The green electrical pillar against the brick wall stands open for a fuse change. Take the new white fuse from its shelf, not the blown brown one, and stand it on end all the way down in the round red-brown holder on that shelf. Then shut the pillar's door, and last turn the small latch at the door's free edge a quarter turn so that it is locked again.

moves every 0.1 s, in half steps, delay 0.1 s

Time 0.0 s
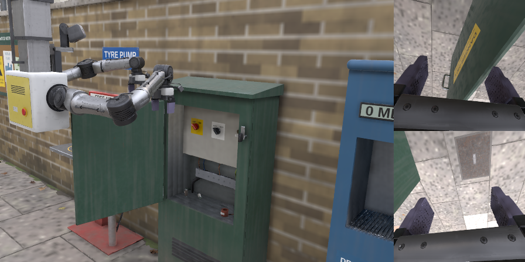C512 R462564657500600500574500433094e427553592 L414556768500600500574500433094e335522786

hold
R499508503500502500500 L500492500502500499500
R495518506501504497460 L500478500503500497500
R493538511503510495460 L499452498508500493500
R488560516505516494460 L497426499513500488500
R484580522508520491463 L494400495516500485500
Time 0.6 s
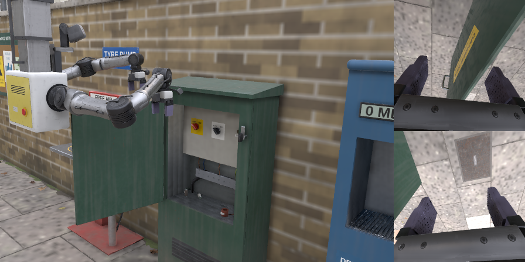C512 R461569658502600501571499429079e427555592 L414549768503600504574500433094e335520785

R481596525509524489500 L491384492520500483500e476428476
R477606528509526489500 L488374487521500481500e473420468
R477608528509528489500 L483372480521500481500e471424467
R479598527509526489500 L478374477521500481500e468428466
R482584522508522491500 L475376472523500480500
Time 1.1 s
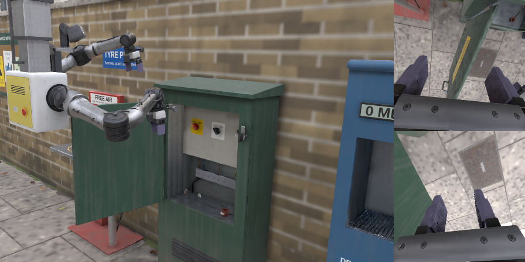C512 R456595665513599507553499415047e422569589 L411519765519596521574500433094e329502779

R488564516506516492500 L474388470521500481500
R491544511505512494500 L476400470518500484500
R496524508503508497500 L480424477513500488500
R499510503 L486448483510500493500
L491472490505500496500
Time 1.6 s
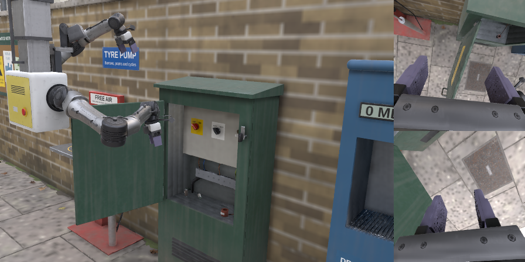C512 R454607668519598509543500410047e420574588 L405494758532588535574500433094e322488770

hold
L500498500
hold
hold
B500497500
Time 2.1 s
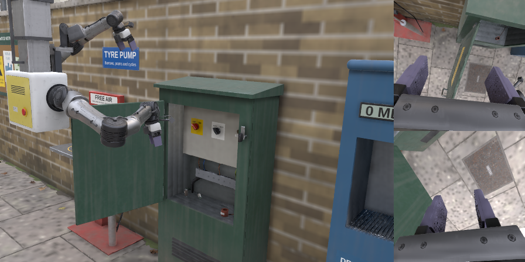C512 R454607668519598509543500410047e419575588 L404492757533587537574500433094e321486769

B500489500
B500477500
B500465500
B500454500
B500445501
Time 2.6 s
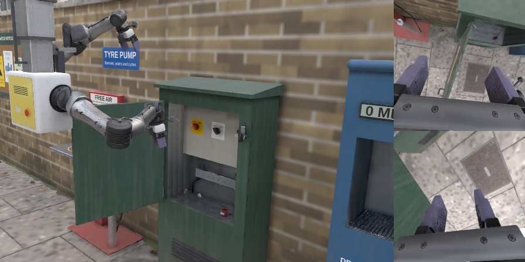C512 R461607662519598509543500410047e425575582 L412492751533587537574500433094e327486764

B499438501
B499433501
B500430500
B500429500
B499430500
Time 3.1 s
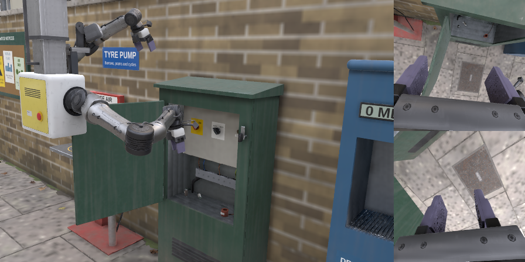C512 R486607640519598509543500410047e449575561 L436492729533587537574500433094e350486742

B499434501
B500441501
L499500503502500499500 B500447501
L499500503 B500457500
B500467500
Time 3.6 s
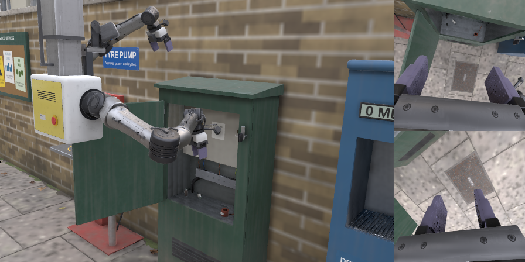C512 R509607619519598509543500410047e473575540 L459492708533587538575500434094e374486720

B500478500
hold
L498500501 B500498504
B500501513
B500501525
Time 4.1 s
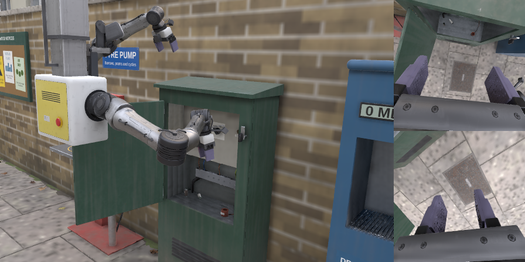C512 R515607615518598509544500410047e481575533 L464492704533587538575500434094e381486714

B500500535
B500499545
B500499554
B500500563
B500500570
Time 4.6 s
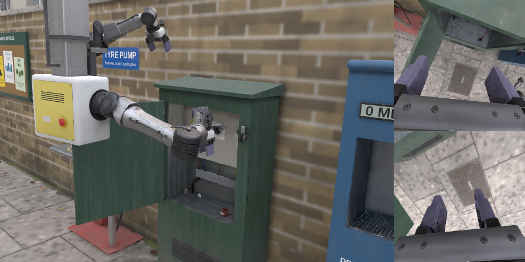C512 R515607638517598512557500418047e492575550 L452492718527587542584500446094e369486715

B500500575
B499500580
B499500583
B500500585
B501500585
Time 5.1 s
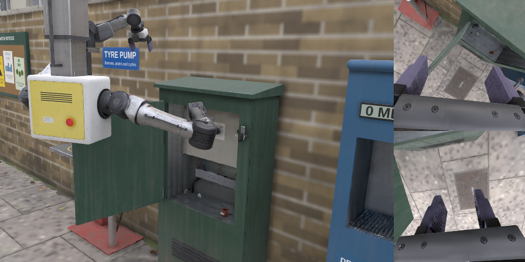C512 R506607678513598516577500437047e508574587 L423492738514587548596500471094e345486713

B500500584
B500500581
B500500577
B500500571
B500500566
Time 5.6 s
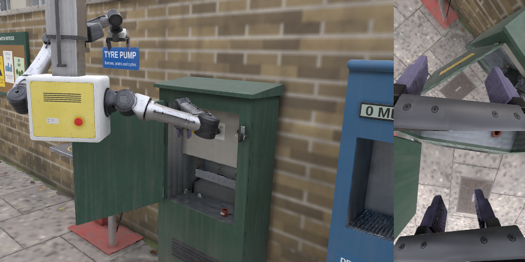C512 R486607717508598519592500461047e514574630 L389492751500587550600500500094e321486705

B500500557
B500500548
B500500539
B500500529
B500500518
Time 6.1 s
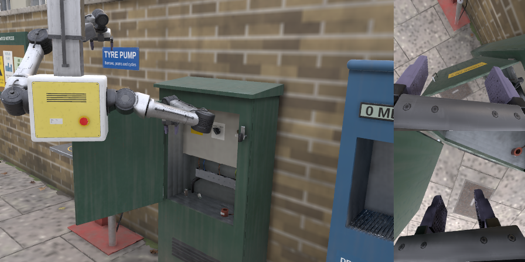C512 R469607736505598520597500477047e510575659 L368492753492587549599500517094e307486695

hold
hold
B500500500
R500502500 L500502500
R500510500e500510500 L500510500e500510500
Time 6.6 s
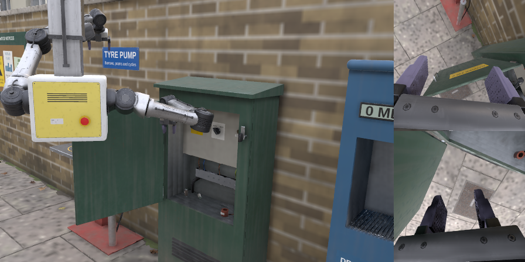C512 R465607740504598520598500481047e509575664 L364492753490587549598500520094e305486693

R500522500e500522500 L500522500e500522500
R500534500e501534502 L500534500e500534500
R500540500e500540500 L500540500e498540501
R500550500e500544500 L500550500e495546504
R500552500e499544498 L500552500e494546502
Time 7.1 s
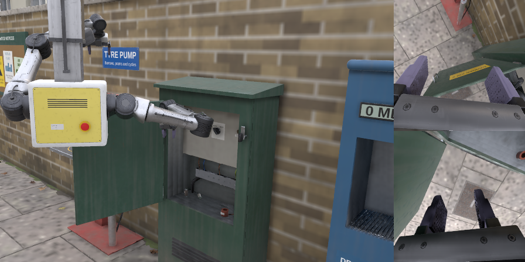C512 R465615740504598520598500481047e509581664 L364499753490587549598500520094e305492693

R500548500e500544500 L500548500e496544501
R500542500e500542500 L500542500e498542501
R500538500e500540500 L500540500e500542500
R500542500e500542500 L498542501e500542500
R500540500e500542500 L500540500e501542497
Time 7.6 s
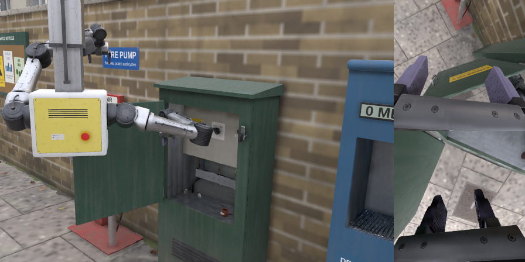C512 R465627740504598520598500481047e509592664 L364511753490587549598500520094e304504693

R500544500e500544500 L500542500e500544500
R500540500e500542500 L500540500e502542499
R500544500e500544500 L500544500e500544500
R500544500e500544500 L500546500e500544500
R500544500e500544500 L500544500e500544500
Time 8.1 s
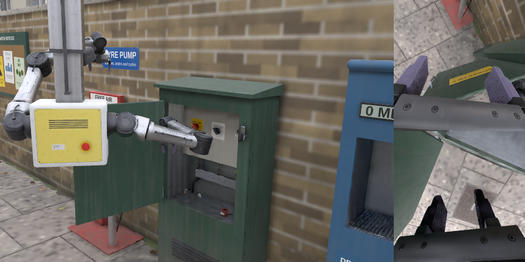C512 R465638740504598520598500481047e509603664 L364522753490587549598500520094e304514693

R500542500e500544500 L500542500e500542500
R500542500e500542500 L500542500e500542500
R500544500e500542500 L500544500e500544500
R500544500e500544500 L500544500e500544500
R500542500e500544500 L500540500e502542499
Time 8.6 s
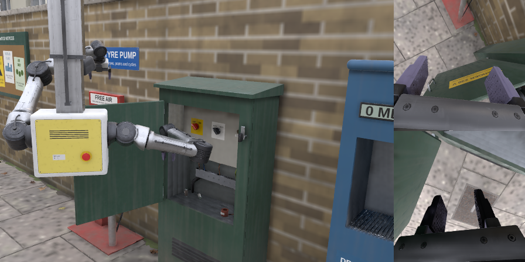C512 R465648740504598520598500481047e509614664 L364532753490587549598500520094e304526693

R500542500e500542500 L500542500e500542500
R500542500e500542500 L500542500e500542500
R500542500e500542500 L500542500e500542500
R500536500e501542502 L500536500e504540499
R500528500e501538502 L500528500e507538496
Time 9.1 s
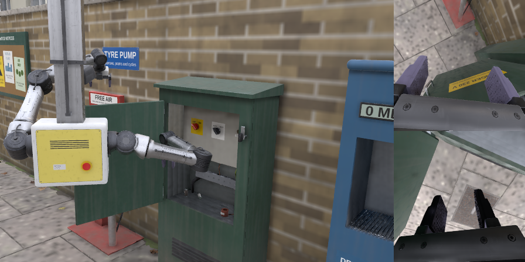C512 R465660740504598520598500481047e509625664 L364544753490587549598500520094e304536693

R500516500e501524502 L500516500e505524496
L500508500e501510497
hold
hold
hold
R508510504500498500500
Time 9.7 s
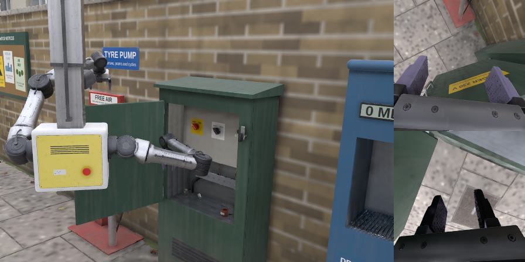C512 R465662740504598520598500481047e509630664 L364547753490587549598500520094e305542693

R516522510500496500500
R528538516500494500500
R541550523500490500500
R551566530500488500500
R559576536500486500500
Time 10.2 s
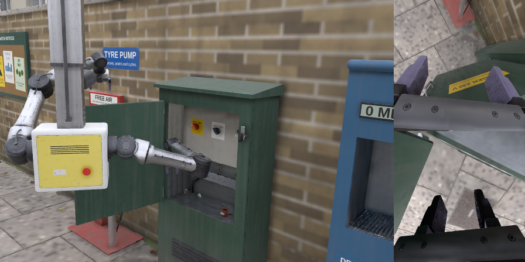C512 R472671744503598520599500486047e509632663 L364547753490587549598500520094e305542693

R566580538500484500500
R567580540502484499500
R567582540502484499500
R567582540502484499500
R567580540500484500500
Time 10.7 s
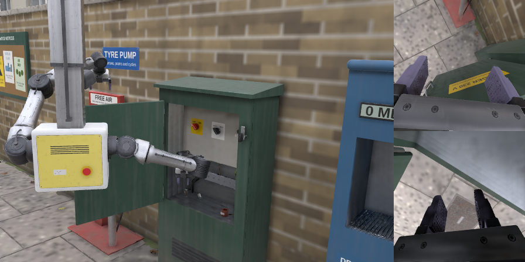C512 R488692753500598520600500500047e508634665 L364547753490587549598500520094e305542693

R564578539500484500500
R564574539501486497500 L500500500
R562566539501486497500
R560554538502488499500
R557546537500492500500
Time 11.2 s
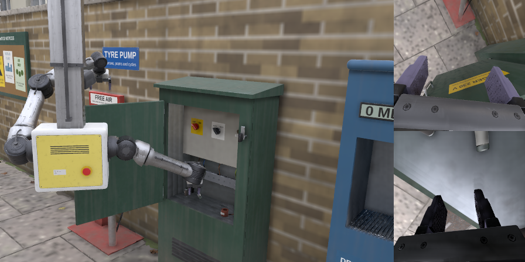C512 R505710763497598520599500513047e502645673 L364547753490587549598500520094e305542693

R550536533500494500500
R540528527
R529518520502496499500
R519512513
R511504507
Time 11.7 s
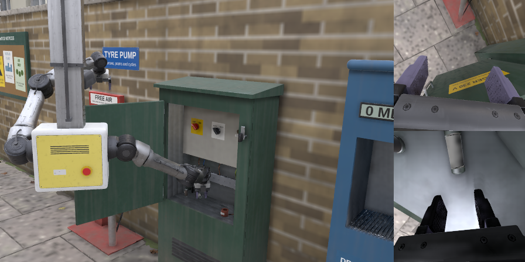C512 R515718769496598520598501518047e494652684 L364547753490587549598500520094e305542693

hold
hold
hold
R497502505
R497504511
R494508523500502500500
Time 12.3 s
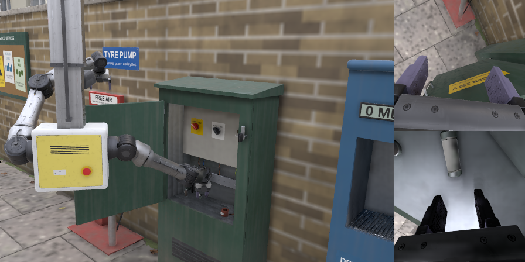C512 R516719770496598521598500518047e493653686 L364547753490587549598500520094e305542693

R494510529
R492514534500504500500
R494518533
R494520527
R497518518499502498500
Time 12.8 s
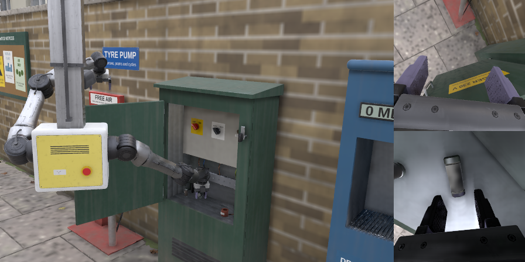C512 R514722778496598521599500516047e486654695 L364547753490587549598500520094e305542693

R498514507
R501510502
hold
R500502500
hold
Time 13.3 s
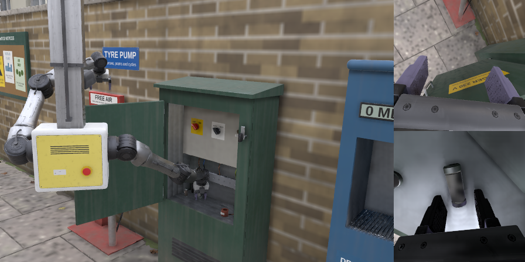C512 R514725780497598520599500515047e482655700 L364547753490587549598500520094e305542693

R500500500500500500460
R500500500500500500460
R500500500500500500460
R500500500500500500460
R500500500500500500466
hold
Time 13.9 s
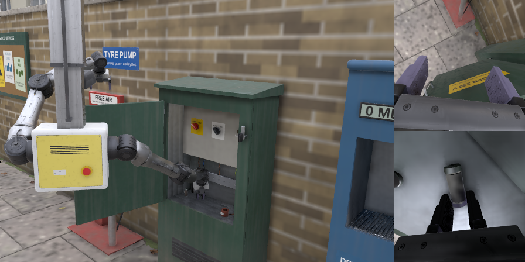C512 R514725779497598520599500515022e482655699 L364547753490587549598500520094e305542693

hold
hold
R501498497
R501494497
R502486493
R501480491
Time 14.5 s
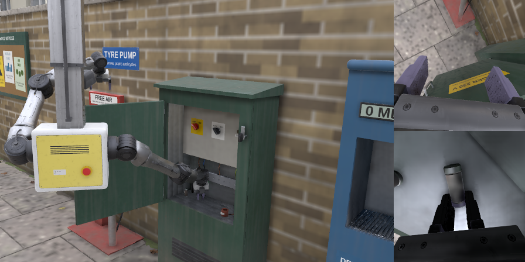C512 R514725779497598520599500515021e483655699 L364547753490587549598500520094e305542693

R502476487
R502474487
R501476489
R502482493
R501490496
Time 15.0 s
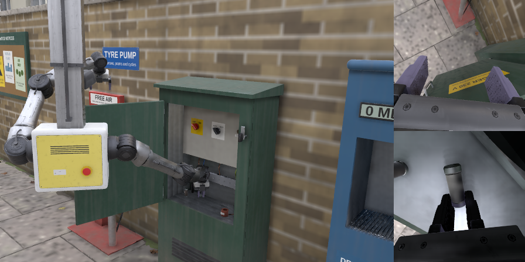C512 R515719776497598520599499515021e488654693 L364547753490587549598500520094e305542693

R499496498
hold
hold
R503498491499496496500
R506498479495488489500
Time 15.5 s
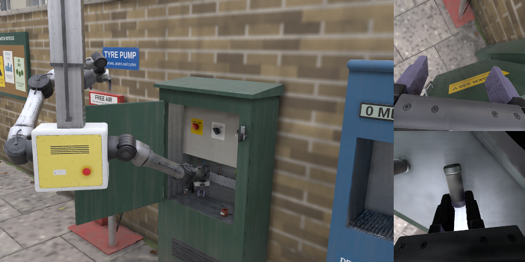C512 R514717776497598520599500515021e489653691 L364547753490587549598500520094e305542693

R512496463490480480500
R514494450483472474500
R519490433481464466500
R522488422477456461500
R519488414474452458500
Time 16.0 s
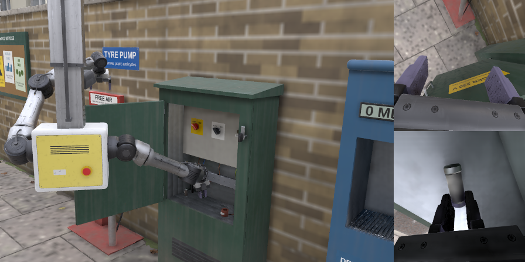C512 R517716766513599511592484535021e496649683 L364547753490587549598500520094e305542693

R515488414472452458500
R511490413471452461500
R506490412470452463500
R503490409468450466500
R503488409468450466500
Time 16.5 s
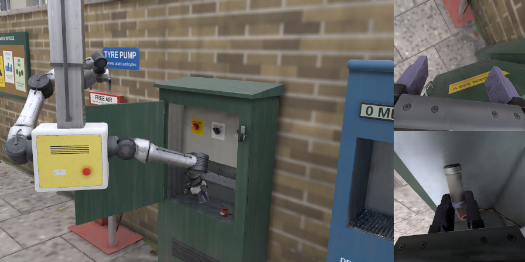C512 R521713741548588501555470578021e507632672 L364547753490587549598500520094e305542693

R507486414468450466500
R512482423470450465500
R525476438474450462500
R538470453481450460500
R556466476488452455500
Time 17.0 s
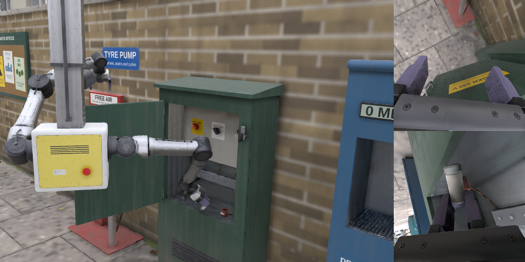C512 R524708722572569508506483598021e510612672 L364547753490587549598500520094e305542693

R568462498496454453500
R579464513502454451500
R582470521504454451500
R573480519505460456500
R558488511503466463500
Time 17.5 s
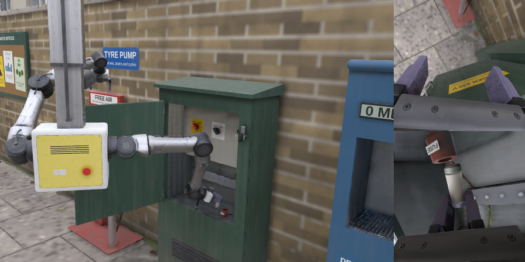C512 R543700722585536539461493592021e510607674 L364547753490587549598500520094e305542693

R539496505502476474500
R523500499501482483500
R510502499500492492500
hold
R500500500500500500500
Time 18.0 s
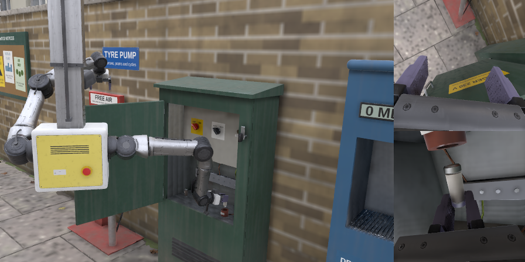C512 R550699723582521553445500584021e511612671 L364547753490587549598500520094e305542693

hold
hold
R500504500
R500506500
R500510500
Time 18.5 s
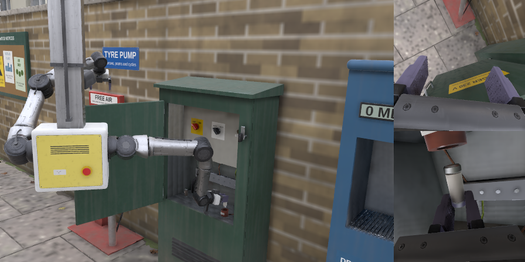C512 R550699723582521554445500584021e511612671 L364547753490587549598500520094e305542693

R501514502
R501518502
R500522500
R499522498
R500524500
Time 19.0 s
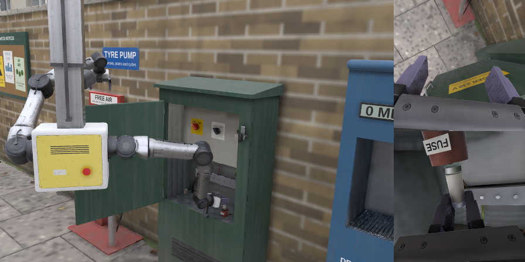C512 R550703723582521553445500584021e511617669 L364547753490587549598500520094e305542693

R498524501
R498524501
R500522500
R502520499
R500514500
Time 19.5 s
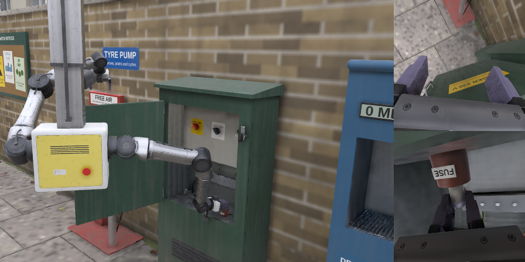C512 R550710723582521553445500584021e510625665 L364547753490587549598500520094e305542693

R500508500
R500504500
hold
hold
R500502500500500500519
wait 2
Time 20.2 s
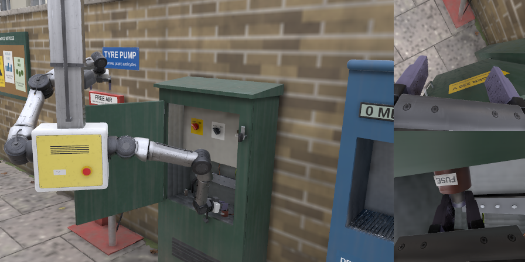C512 R550711723582521554445500584021e510627665 L364547753490587549598500520094e305542693

hold
hold
hold
R497498497
R492496494
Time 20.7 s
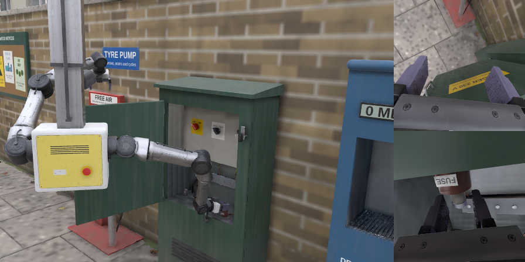C512 R550711723582521554445500584040e510627664 L364547753490587549598500520094e305542693

R484494488
R476490484
R466486477
R456482467
R450476459
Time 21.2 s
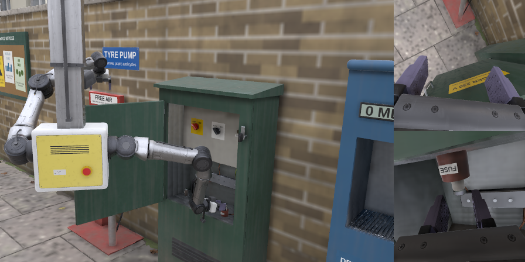C512 R544709719582521554445500584040e510624666 L364547753490587549598500520094e305542693

R445472450
R441464445
R442460441
R446458441
R454460447
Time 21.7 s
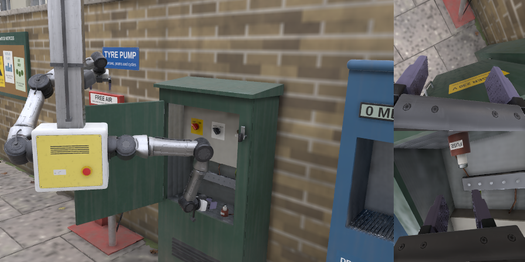C512 R529700706582521554445500584040e511613670 L364547753490587549598500520094e305542693

R466466458
R476474470
R486484483
R496494493
hold
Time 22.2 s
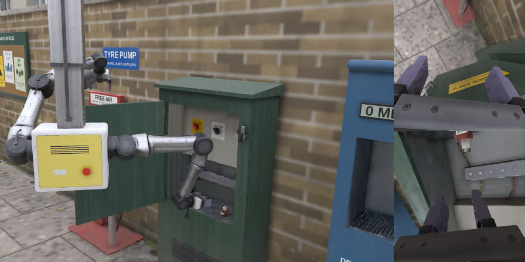C512 R522694697582521554445500584040e510606674 L364547753490587549598500520094e305542693

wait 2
R500498500 L500498500
R500490500e499490498 L500490500e500490500
R500478500e499478498 L500478500e500478500
R500466500e499466498 L500464500e498464501
R500456500e500456500 L500456500e500456500
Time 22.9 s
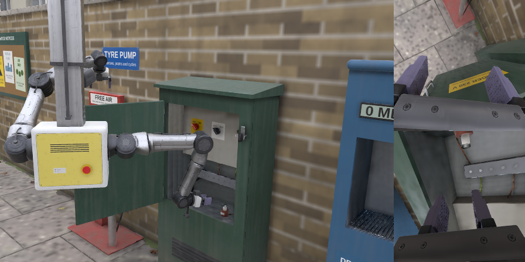C512 R523691697582521554445500584040e510604674 L364544753490587549598500520094e305540693

R500446500e499446504 L500446500e504452499
R500444500e498444507 L500444500e506452498
R500450500e499450504 L500448500e504454499
R500456500e500456500 L500456500e500456500
R500456500e500458500 L500458500e500456500
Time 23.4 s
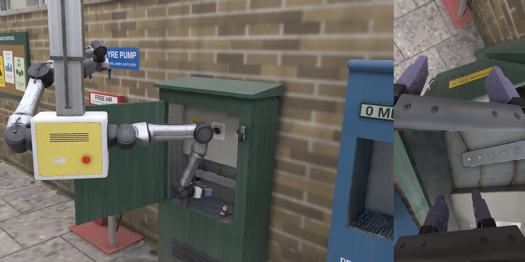C512 R523677697582521554445500584040e510591675 L364531753490587549598500520094e306528692

R500456500e500456500 L500456500e500456500
R500458500e500458500 L500458500e500456500
R500458500e500458500 L500456500e500456500
R500456500e500456500 L500456500e500456500
R501454502e500454500 L500454500e500456500
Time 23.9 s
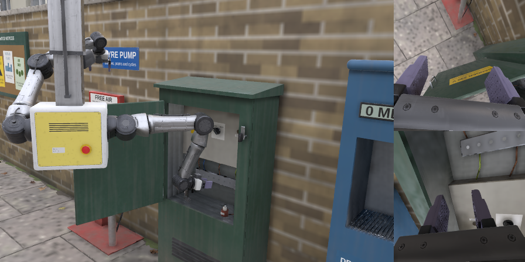C512 R522666697582521554445500584040e510580675 L364520753490587549598500520094e306517692

R501456502e500456500 L500458500e500456500
R500458500e499458498 L500458500e500458500
R499460498e501462497 L500460500e498458501
R499458498e500460500 L500458500e498458501
R500458500e500458500 L500458500e498456501
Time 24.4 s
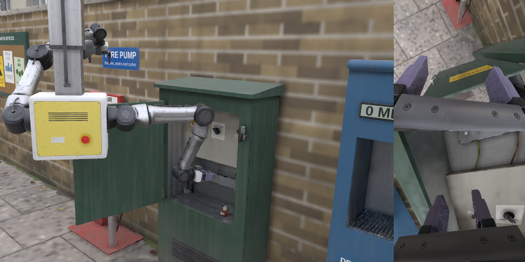C512 R522655697582521554445500584040e510569675 L364509753490587549598500520094e306506692

R500458500e499458498 L500458500e498456501
R500462500e502464493 L500462500e496458501
R500472500e503474491 L500472500e493464504
R500486500 L500484500e495478504
Le498492501
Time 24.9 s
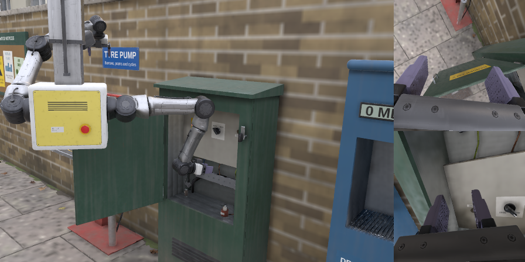C512 R522646697582521554445500584040e510559674 L364500753490587549598500520094e305495693

L500500500
hold
hold
hold
B499500497
B497498489
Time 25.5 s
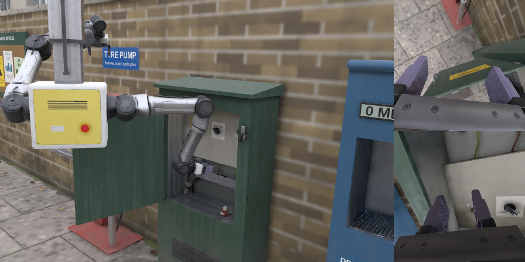C512 R522646697582521554445500584040e510559673 L364499753490587549598500520094e305494693

B494495477
B490492464
B487490452
B485488442
B484486433
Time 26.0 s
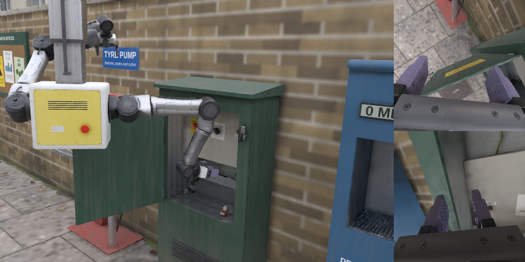C512 R530646683586521547452500588040e517559657 L376499750493587550599500513094e315494695

B483483426
B483482421
B483481419
B485480418
B487479419
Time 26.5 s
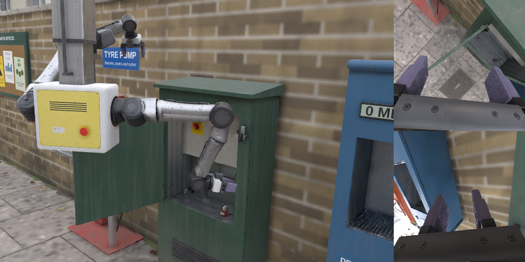C512 R549646626595521522478500598040e529559608 L420499734507587549599500484094e344494698

B489480422
B491482427
B493484434
B495486443
B496488454
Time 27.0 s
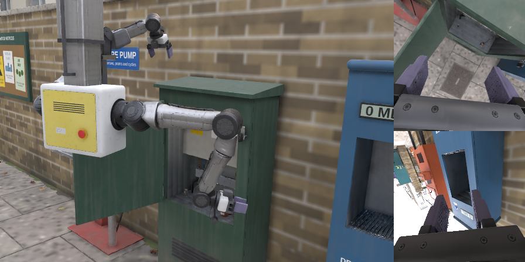C512 R554646576598521498502500600040e530559560 L455499713519587546592500461094e375494696

B497491466
B499495478
hold
hold
hold
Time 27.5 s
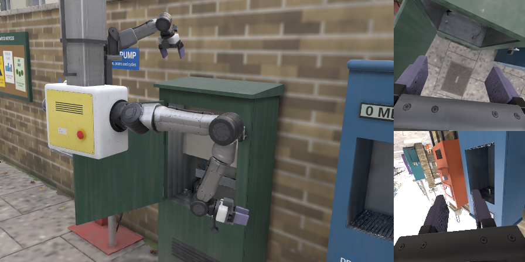C512 R552646551597521485516500599040e527559542 L472499699525587543586500449094e388494694

hold
hold
hold
hold
L489508504498502501500
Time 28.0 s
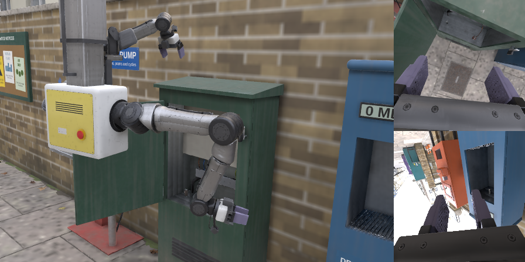C512 R552646552597521485515500599040e527559542 L472499700525587543586500449094e388494694

L475518508497504503460
L455532516495508506460
L437544520494512506460
L418556526490516507500
L406564529488518510500e409534577
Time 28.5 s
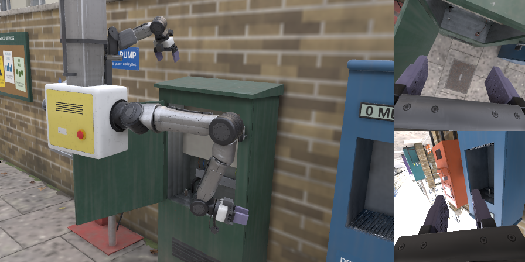C512 R552646552597521485515500599040e527559542 L464505702525588540583501444094e379496703

L399568533487520512460e403540572
L399568531487520512460
L399570531487518510460
L399570531487518510460
L399568531487520512460
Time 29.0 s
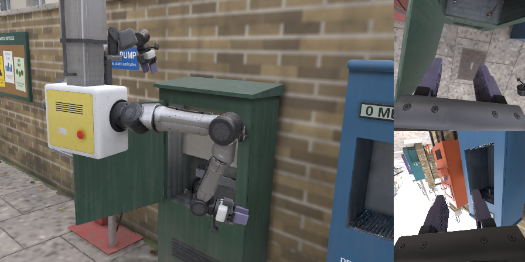C512 R552646552597521485515500599040e527559542 L439522710523594526573502431049e355508722

L399568533489520512460e404558534
L402566537490516509500e403556524
L406562540490512507500e405556517
R500498506506500500500 L412556546494508506500e409556510
R502494512513498500500 L417552551497506505500e413550502
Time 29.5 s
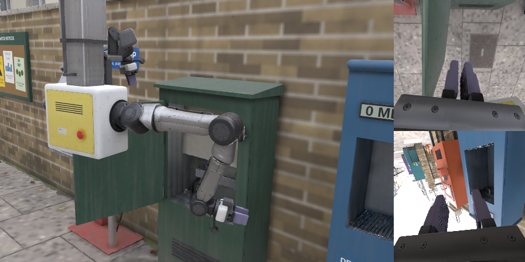C512 R552646552597521485515500599040e527559542 L414539719518597514561500421004e331523730

R503492524523498499500 L420548554499502503500
R502488533531496499500 L423546555
R501484544541496498500 L427550554
R502480547547496498500 L436554549
R505478551551494497500 L452562536
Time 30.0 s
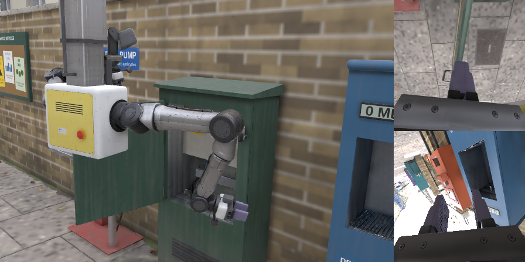C512 R552644558597523492513478597040e528556544 L393552733517598512559500420000e309536729

R506478553553494496500 L467568523
R504480553552494499500 L487568506
R504478553552494499500 L505562490
R503478551552494499500 L521546474e508508506
R503478551552494499500 L532530463e524498511
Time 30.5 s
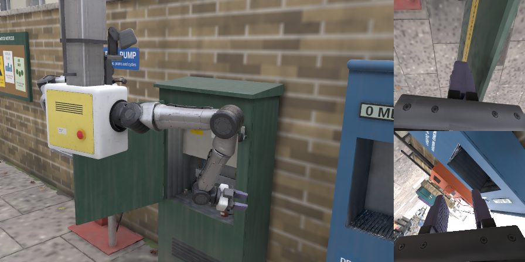C512 R553638572598521507508437577040e528553545 L387569737517598512559500420000e300545727

R503478551551494501500 L541516451502498499500e536492516
R504478553551494503500 L552508444e550486520
R505478551550492505500 L565504434501498497500
R505478551549492510500 L571502432501496496500
R503478551550492512500 L574500435503494495500
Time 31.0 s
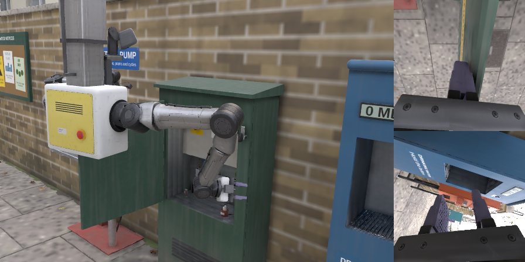C512 R554633585597516520506409542040e528552545 L398573725517598514561501420000e311543731

R501478552550490514500 L578500440505494494500
R501480552548490514500 L583500443506496494500
R503478551548490514500 L586500446506496492500e601476508
R503478551548490514500 L590500453505496490500e601476502
R501478552548490514500 L591500461507496489500
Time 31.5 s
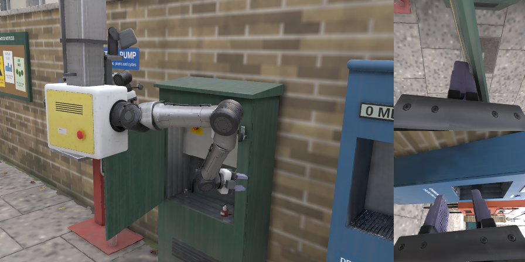C512 R555627598593515535516401500040e527549545 L418573709521596519564501423000e335538736

R501478552548490514500 L594500466509496489500
R501478550549490516500 L597500470511496488500
R503478549548490519500 L601500475512496486500
R503478551544490522500 L603502481514496485500
R503478551543488524500 L603502489516494483500e588492473
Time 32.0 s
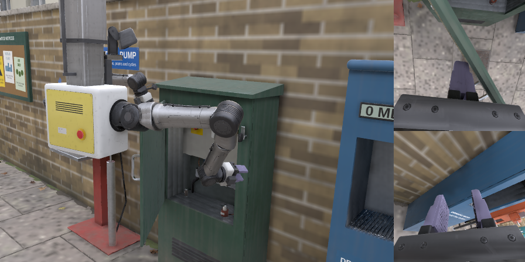C512 R556621611587509548531413461040e527551543 L442573701530592527567500426000e361535733

R501478552542488527500 L603502495516494483500e583492470
R501480550542486527500 L603500501516496483500
R501478552542486529500 L603500508517496482500
R501480550541486529500 L600502513519496481500
R501478550541488529500 L598502518519496481500
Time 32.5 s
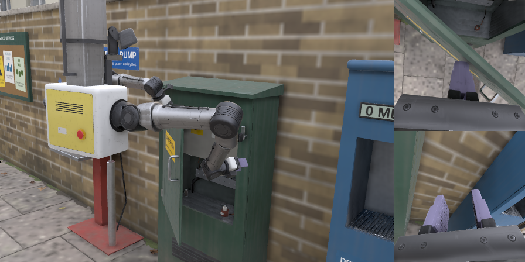C512 R556616625580508560553443437040e527552543 L469574699541582541571500429000e382534726

R501478550541488529500 L591500524517496482500
R501478552541486529500 L586500528517496482500e549508470
R499478551537486526500 L578502530518498484500e545510471
R496478549534488523500 L574502529518498484500e542512472
R496476549526492517500 L566502532516498485500e537514476
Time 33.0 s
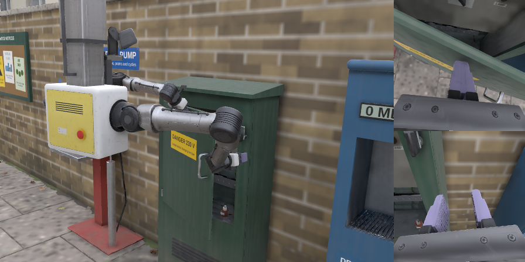C512 R557610638571504571570483431040e527557542 L492574704550567554573500432000e397537717

R496476547516494512500 L560500532516498485500
R491476547509496508500 L552502532515498487500
R489478545 L547502531513498490500
R488476543 L541502529510498491500
R489476545 L533500525508498493500
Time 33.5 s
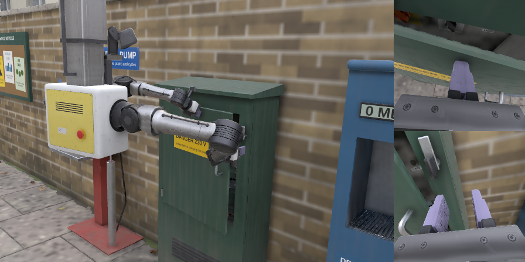C512 R555604650567500574574500433040e527567543 L508575712556553563574500433000e406541711

R489476545 L526500523505498496500
R488478543 L523500520503500497500
R491480538 L518500517
R492484534 L512500513e510496491
R494488523 L509500508e506498494
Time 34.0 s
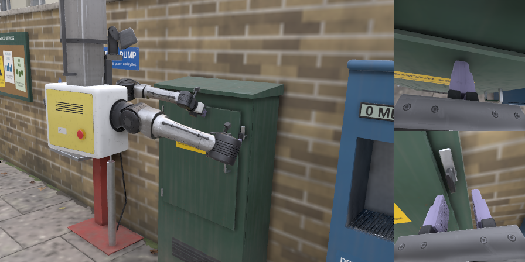C512 R552598661567500574574500433040e527579547 L515575717558548566575500434000e410544708

R496492514 L506500506e505502496
R500494508 Le504504499
hold
R503498501
hold
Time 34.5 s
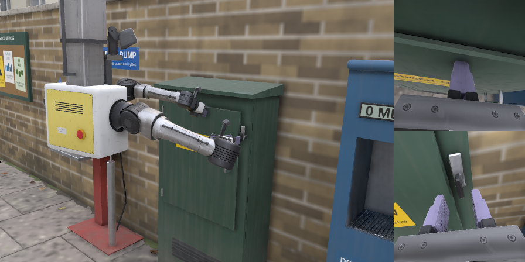C512 R551597665567500574574500433040e527583550 L515575718558548566575500434000e410543707

hold
hold
hold
R505498503
hold
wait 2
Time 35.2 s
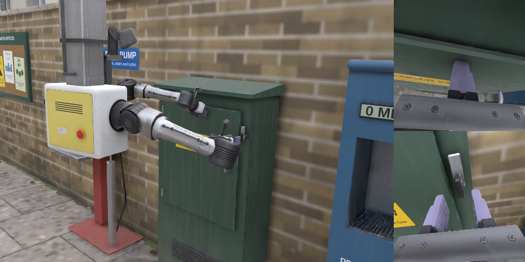C512 R552597665567501574574500433040e527583550 L515575718558548566575500434000e410544708

R506498505
R509498510500500500495
R516498518
R522498523
R528498529
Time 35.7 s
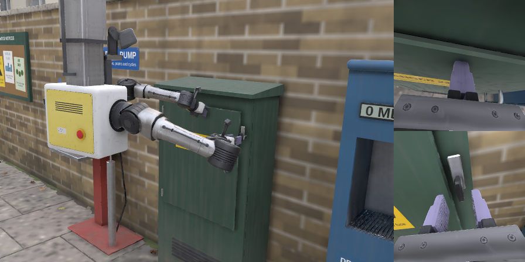C512 R553597667567501574574500433040e527585551 L515575718558548566575500434000e410543708

R528498531
R525498528
R522498523
R515498516
R510498512502500499465
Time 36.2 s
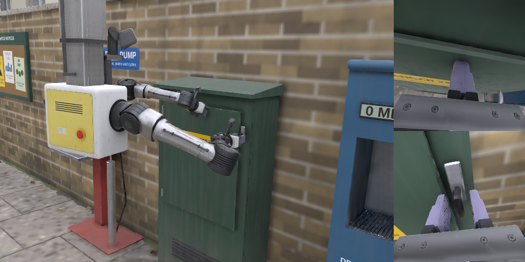C512 R559597674567501574574500433035e527591557 L515575718558548566575500434000e410543708

hold
R504498501
hold
R503498501
R503498501500500500500
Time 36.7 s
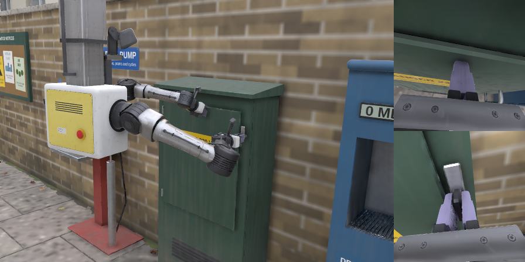C512 R560597674567500574574500433012e527592558 L515575718558548566575500434000e410544708

hold
R503498501494500495500
R503498501488500487500
R503498501478500477500
R503498501472500469500
R503498501462500459500
R503498501455500451500
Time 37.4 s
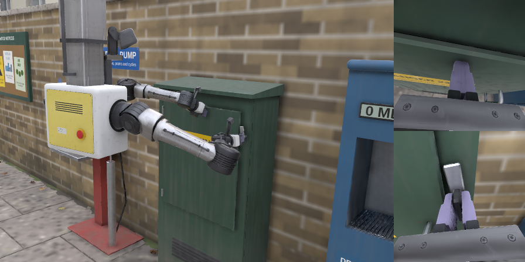C512 R560597674567500574573481434012e528590559 L515575718558548566575500434000e410543708

R503498501452500446500
R503498501452500446500
R503498501452500446500
R503498501452500446500
R503498501452500446500
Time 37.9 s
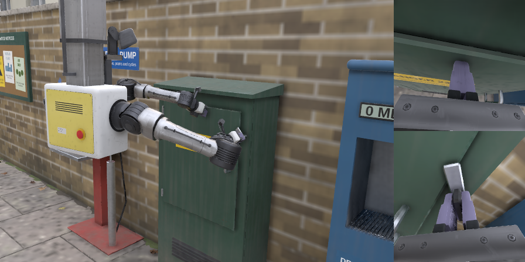C512 R560597674567500574551428453012e529586559 L515575718558548566575500434000e410543708

R501498502452500446500
R501498502452500446500
R501500502452500448500
R501500502459500454500
R501500502465500463500
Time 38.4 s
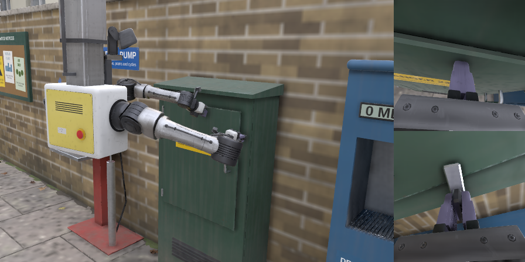C512 R560597674567500574514402487012e531583560 L515575718558548566575500434000e410543708

R501500502472500471500
R503500501481500479500
R503500501487498485500
hold
hold
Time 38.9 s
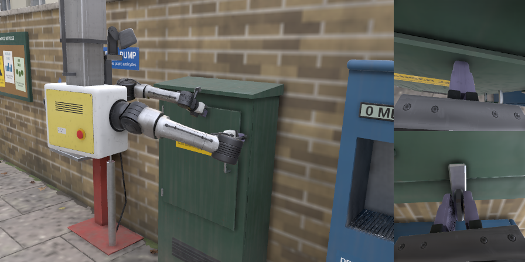C512 R560596674567500574490401509017e531582560 L515575718558548566575500434000e410543708

R503500501494500495522
hold
hold
hold
hold
hold
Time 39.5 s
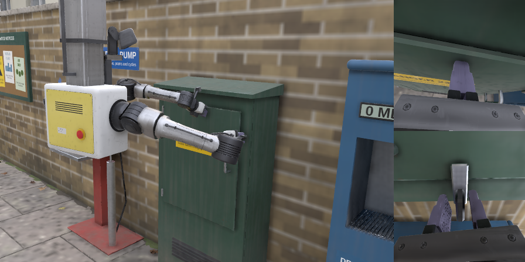C512 R560597674567500574488401511036e531582560 L515575718558548566575500434000e410544708

hold
R497498497 L503500501
R493498492 L497498497
R486498481 L488496487
R477500472500500500517 L476494476500500500540
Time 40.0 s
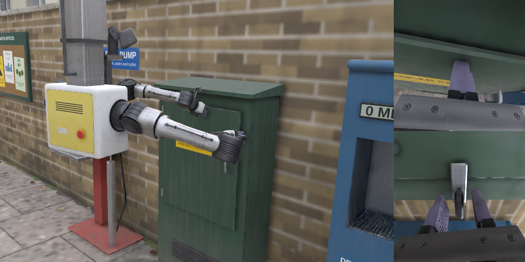C512 R559596673567500574487402512039e531581559 L515575717558548566575500434000e410543708

R465500461 L465490461500500500540
R458500452 L458486452500500500540e482472510
R451500444 L452480448500500500540
R446500441 L452478446501500502540
R450500446 L455478451501498502540
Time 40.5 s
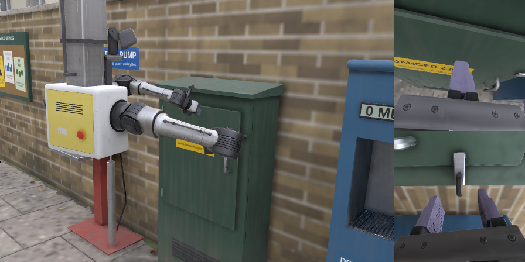C512 R549596662567500574487402512056e529574551 L505571706558548566575500434002e406538711

R459500454 L464482459500498500540
R471500467 L474486470498500501540
R480500477 L483492480498500501532
R491500490 L491496492
R497500497 Le499492498
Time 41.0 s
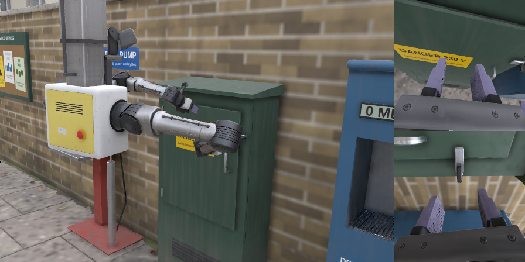C512 R540596652567500574487402512056e528566544 L498568698558549566575500434047e403535712

hold
hold
hold
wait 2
R498502501
hold
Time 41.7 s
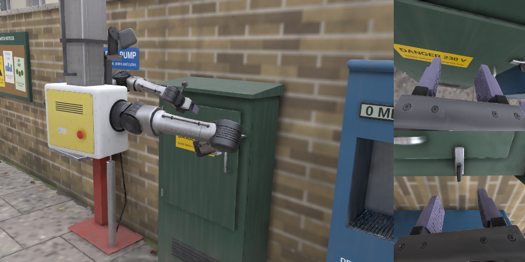C512 R540596652567500574487402512056e528566544 L498568698558549566575500434056e403534711

hold
hold
hold
hold
hold
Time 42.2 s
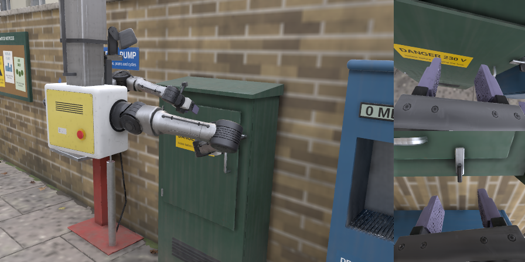C512 R540597652567500574487402512056e528566544 L498568698558549566575500434056e403534711

hold
hold
hold
hold
hold
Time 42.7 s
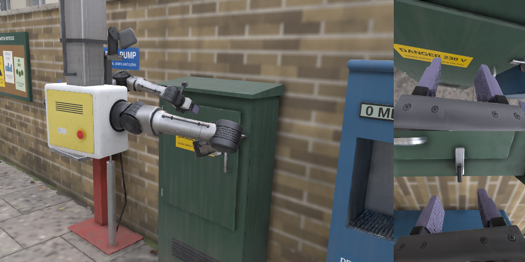C512 R540597652567500574487402512056e528566544 L498568698558549566575500434056e403534711

done
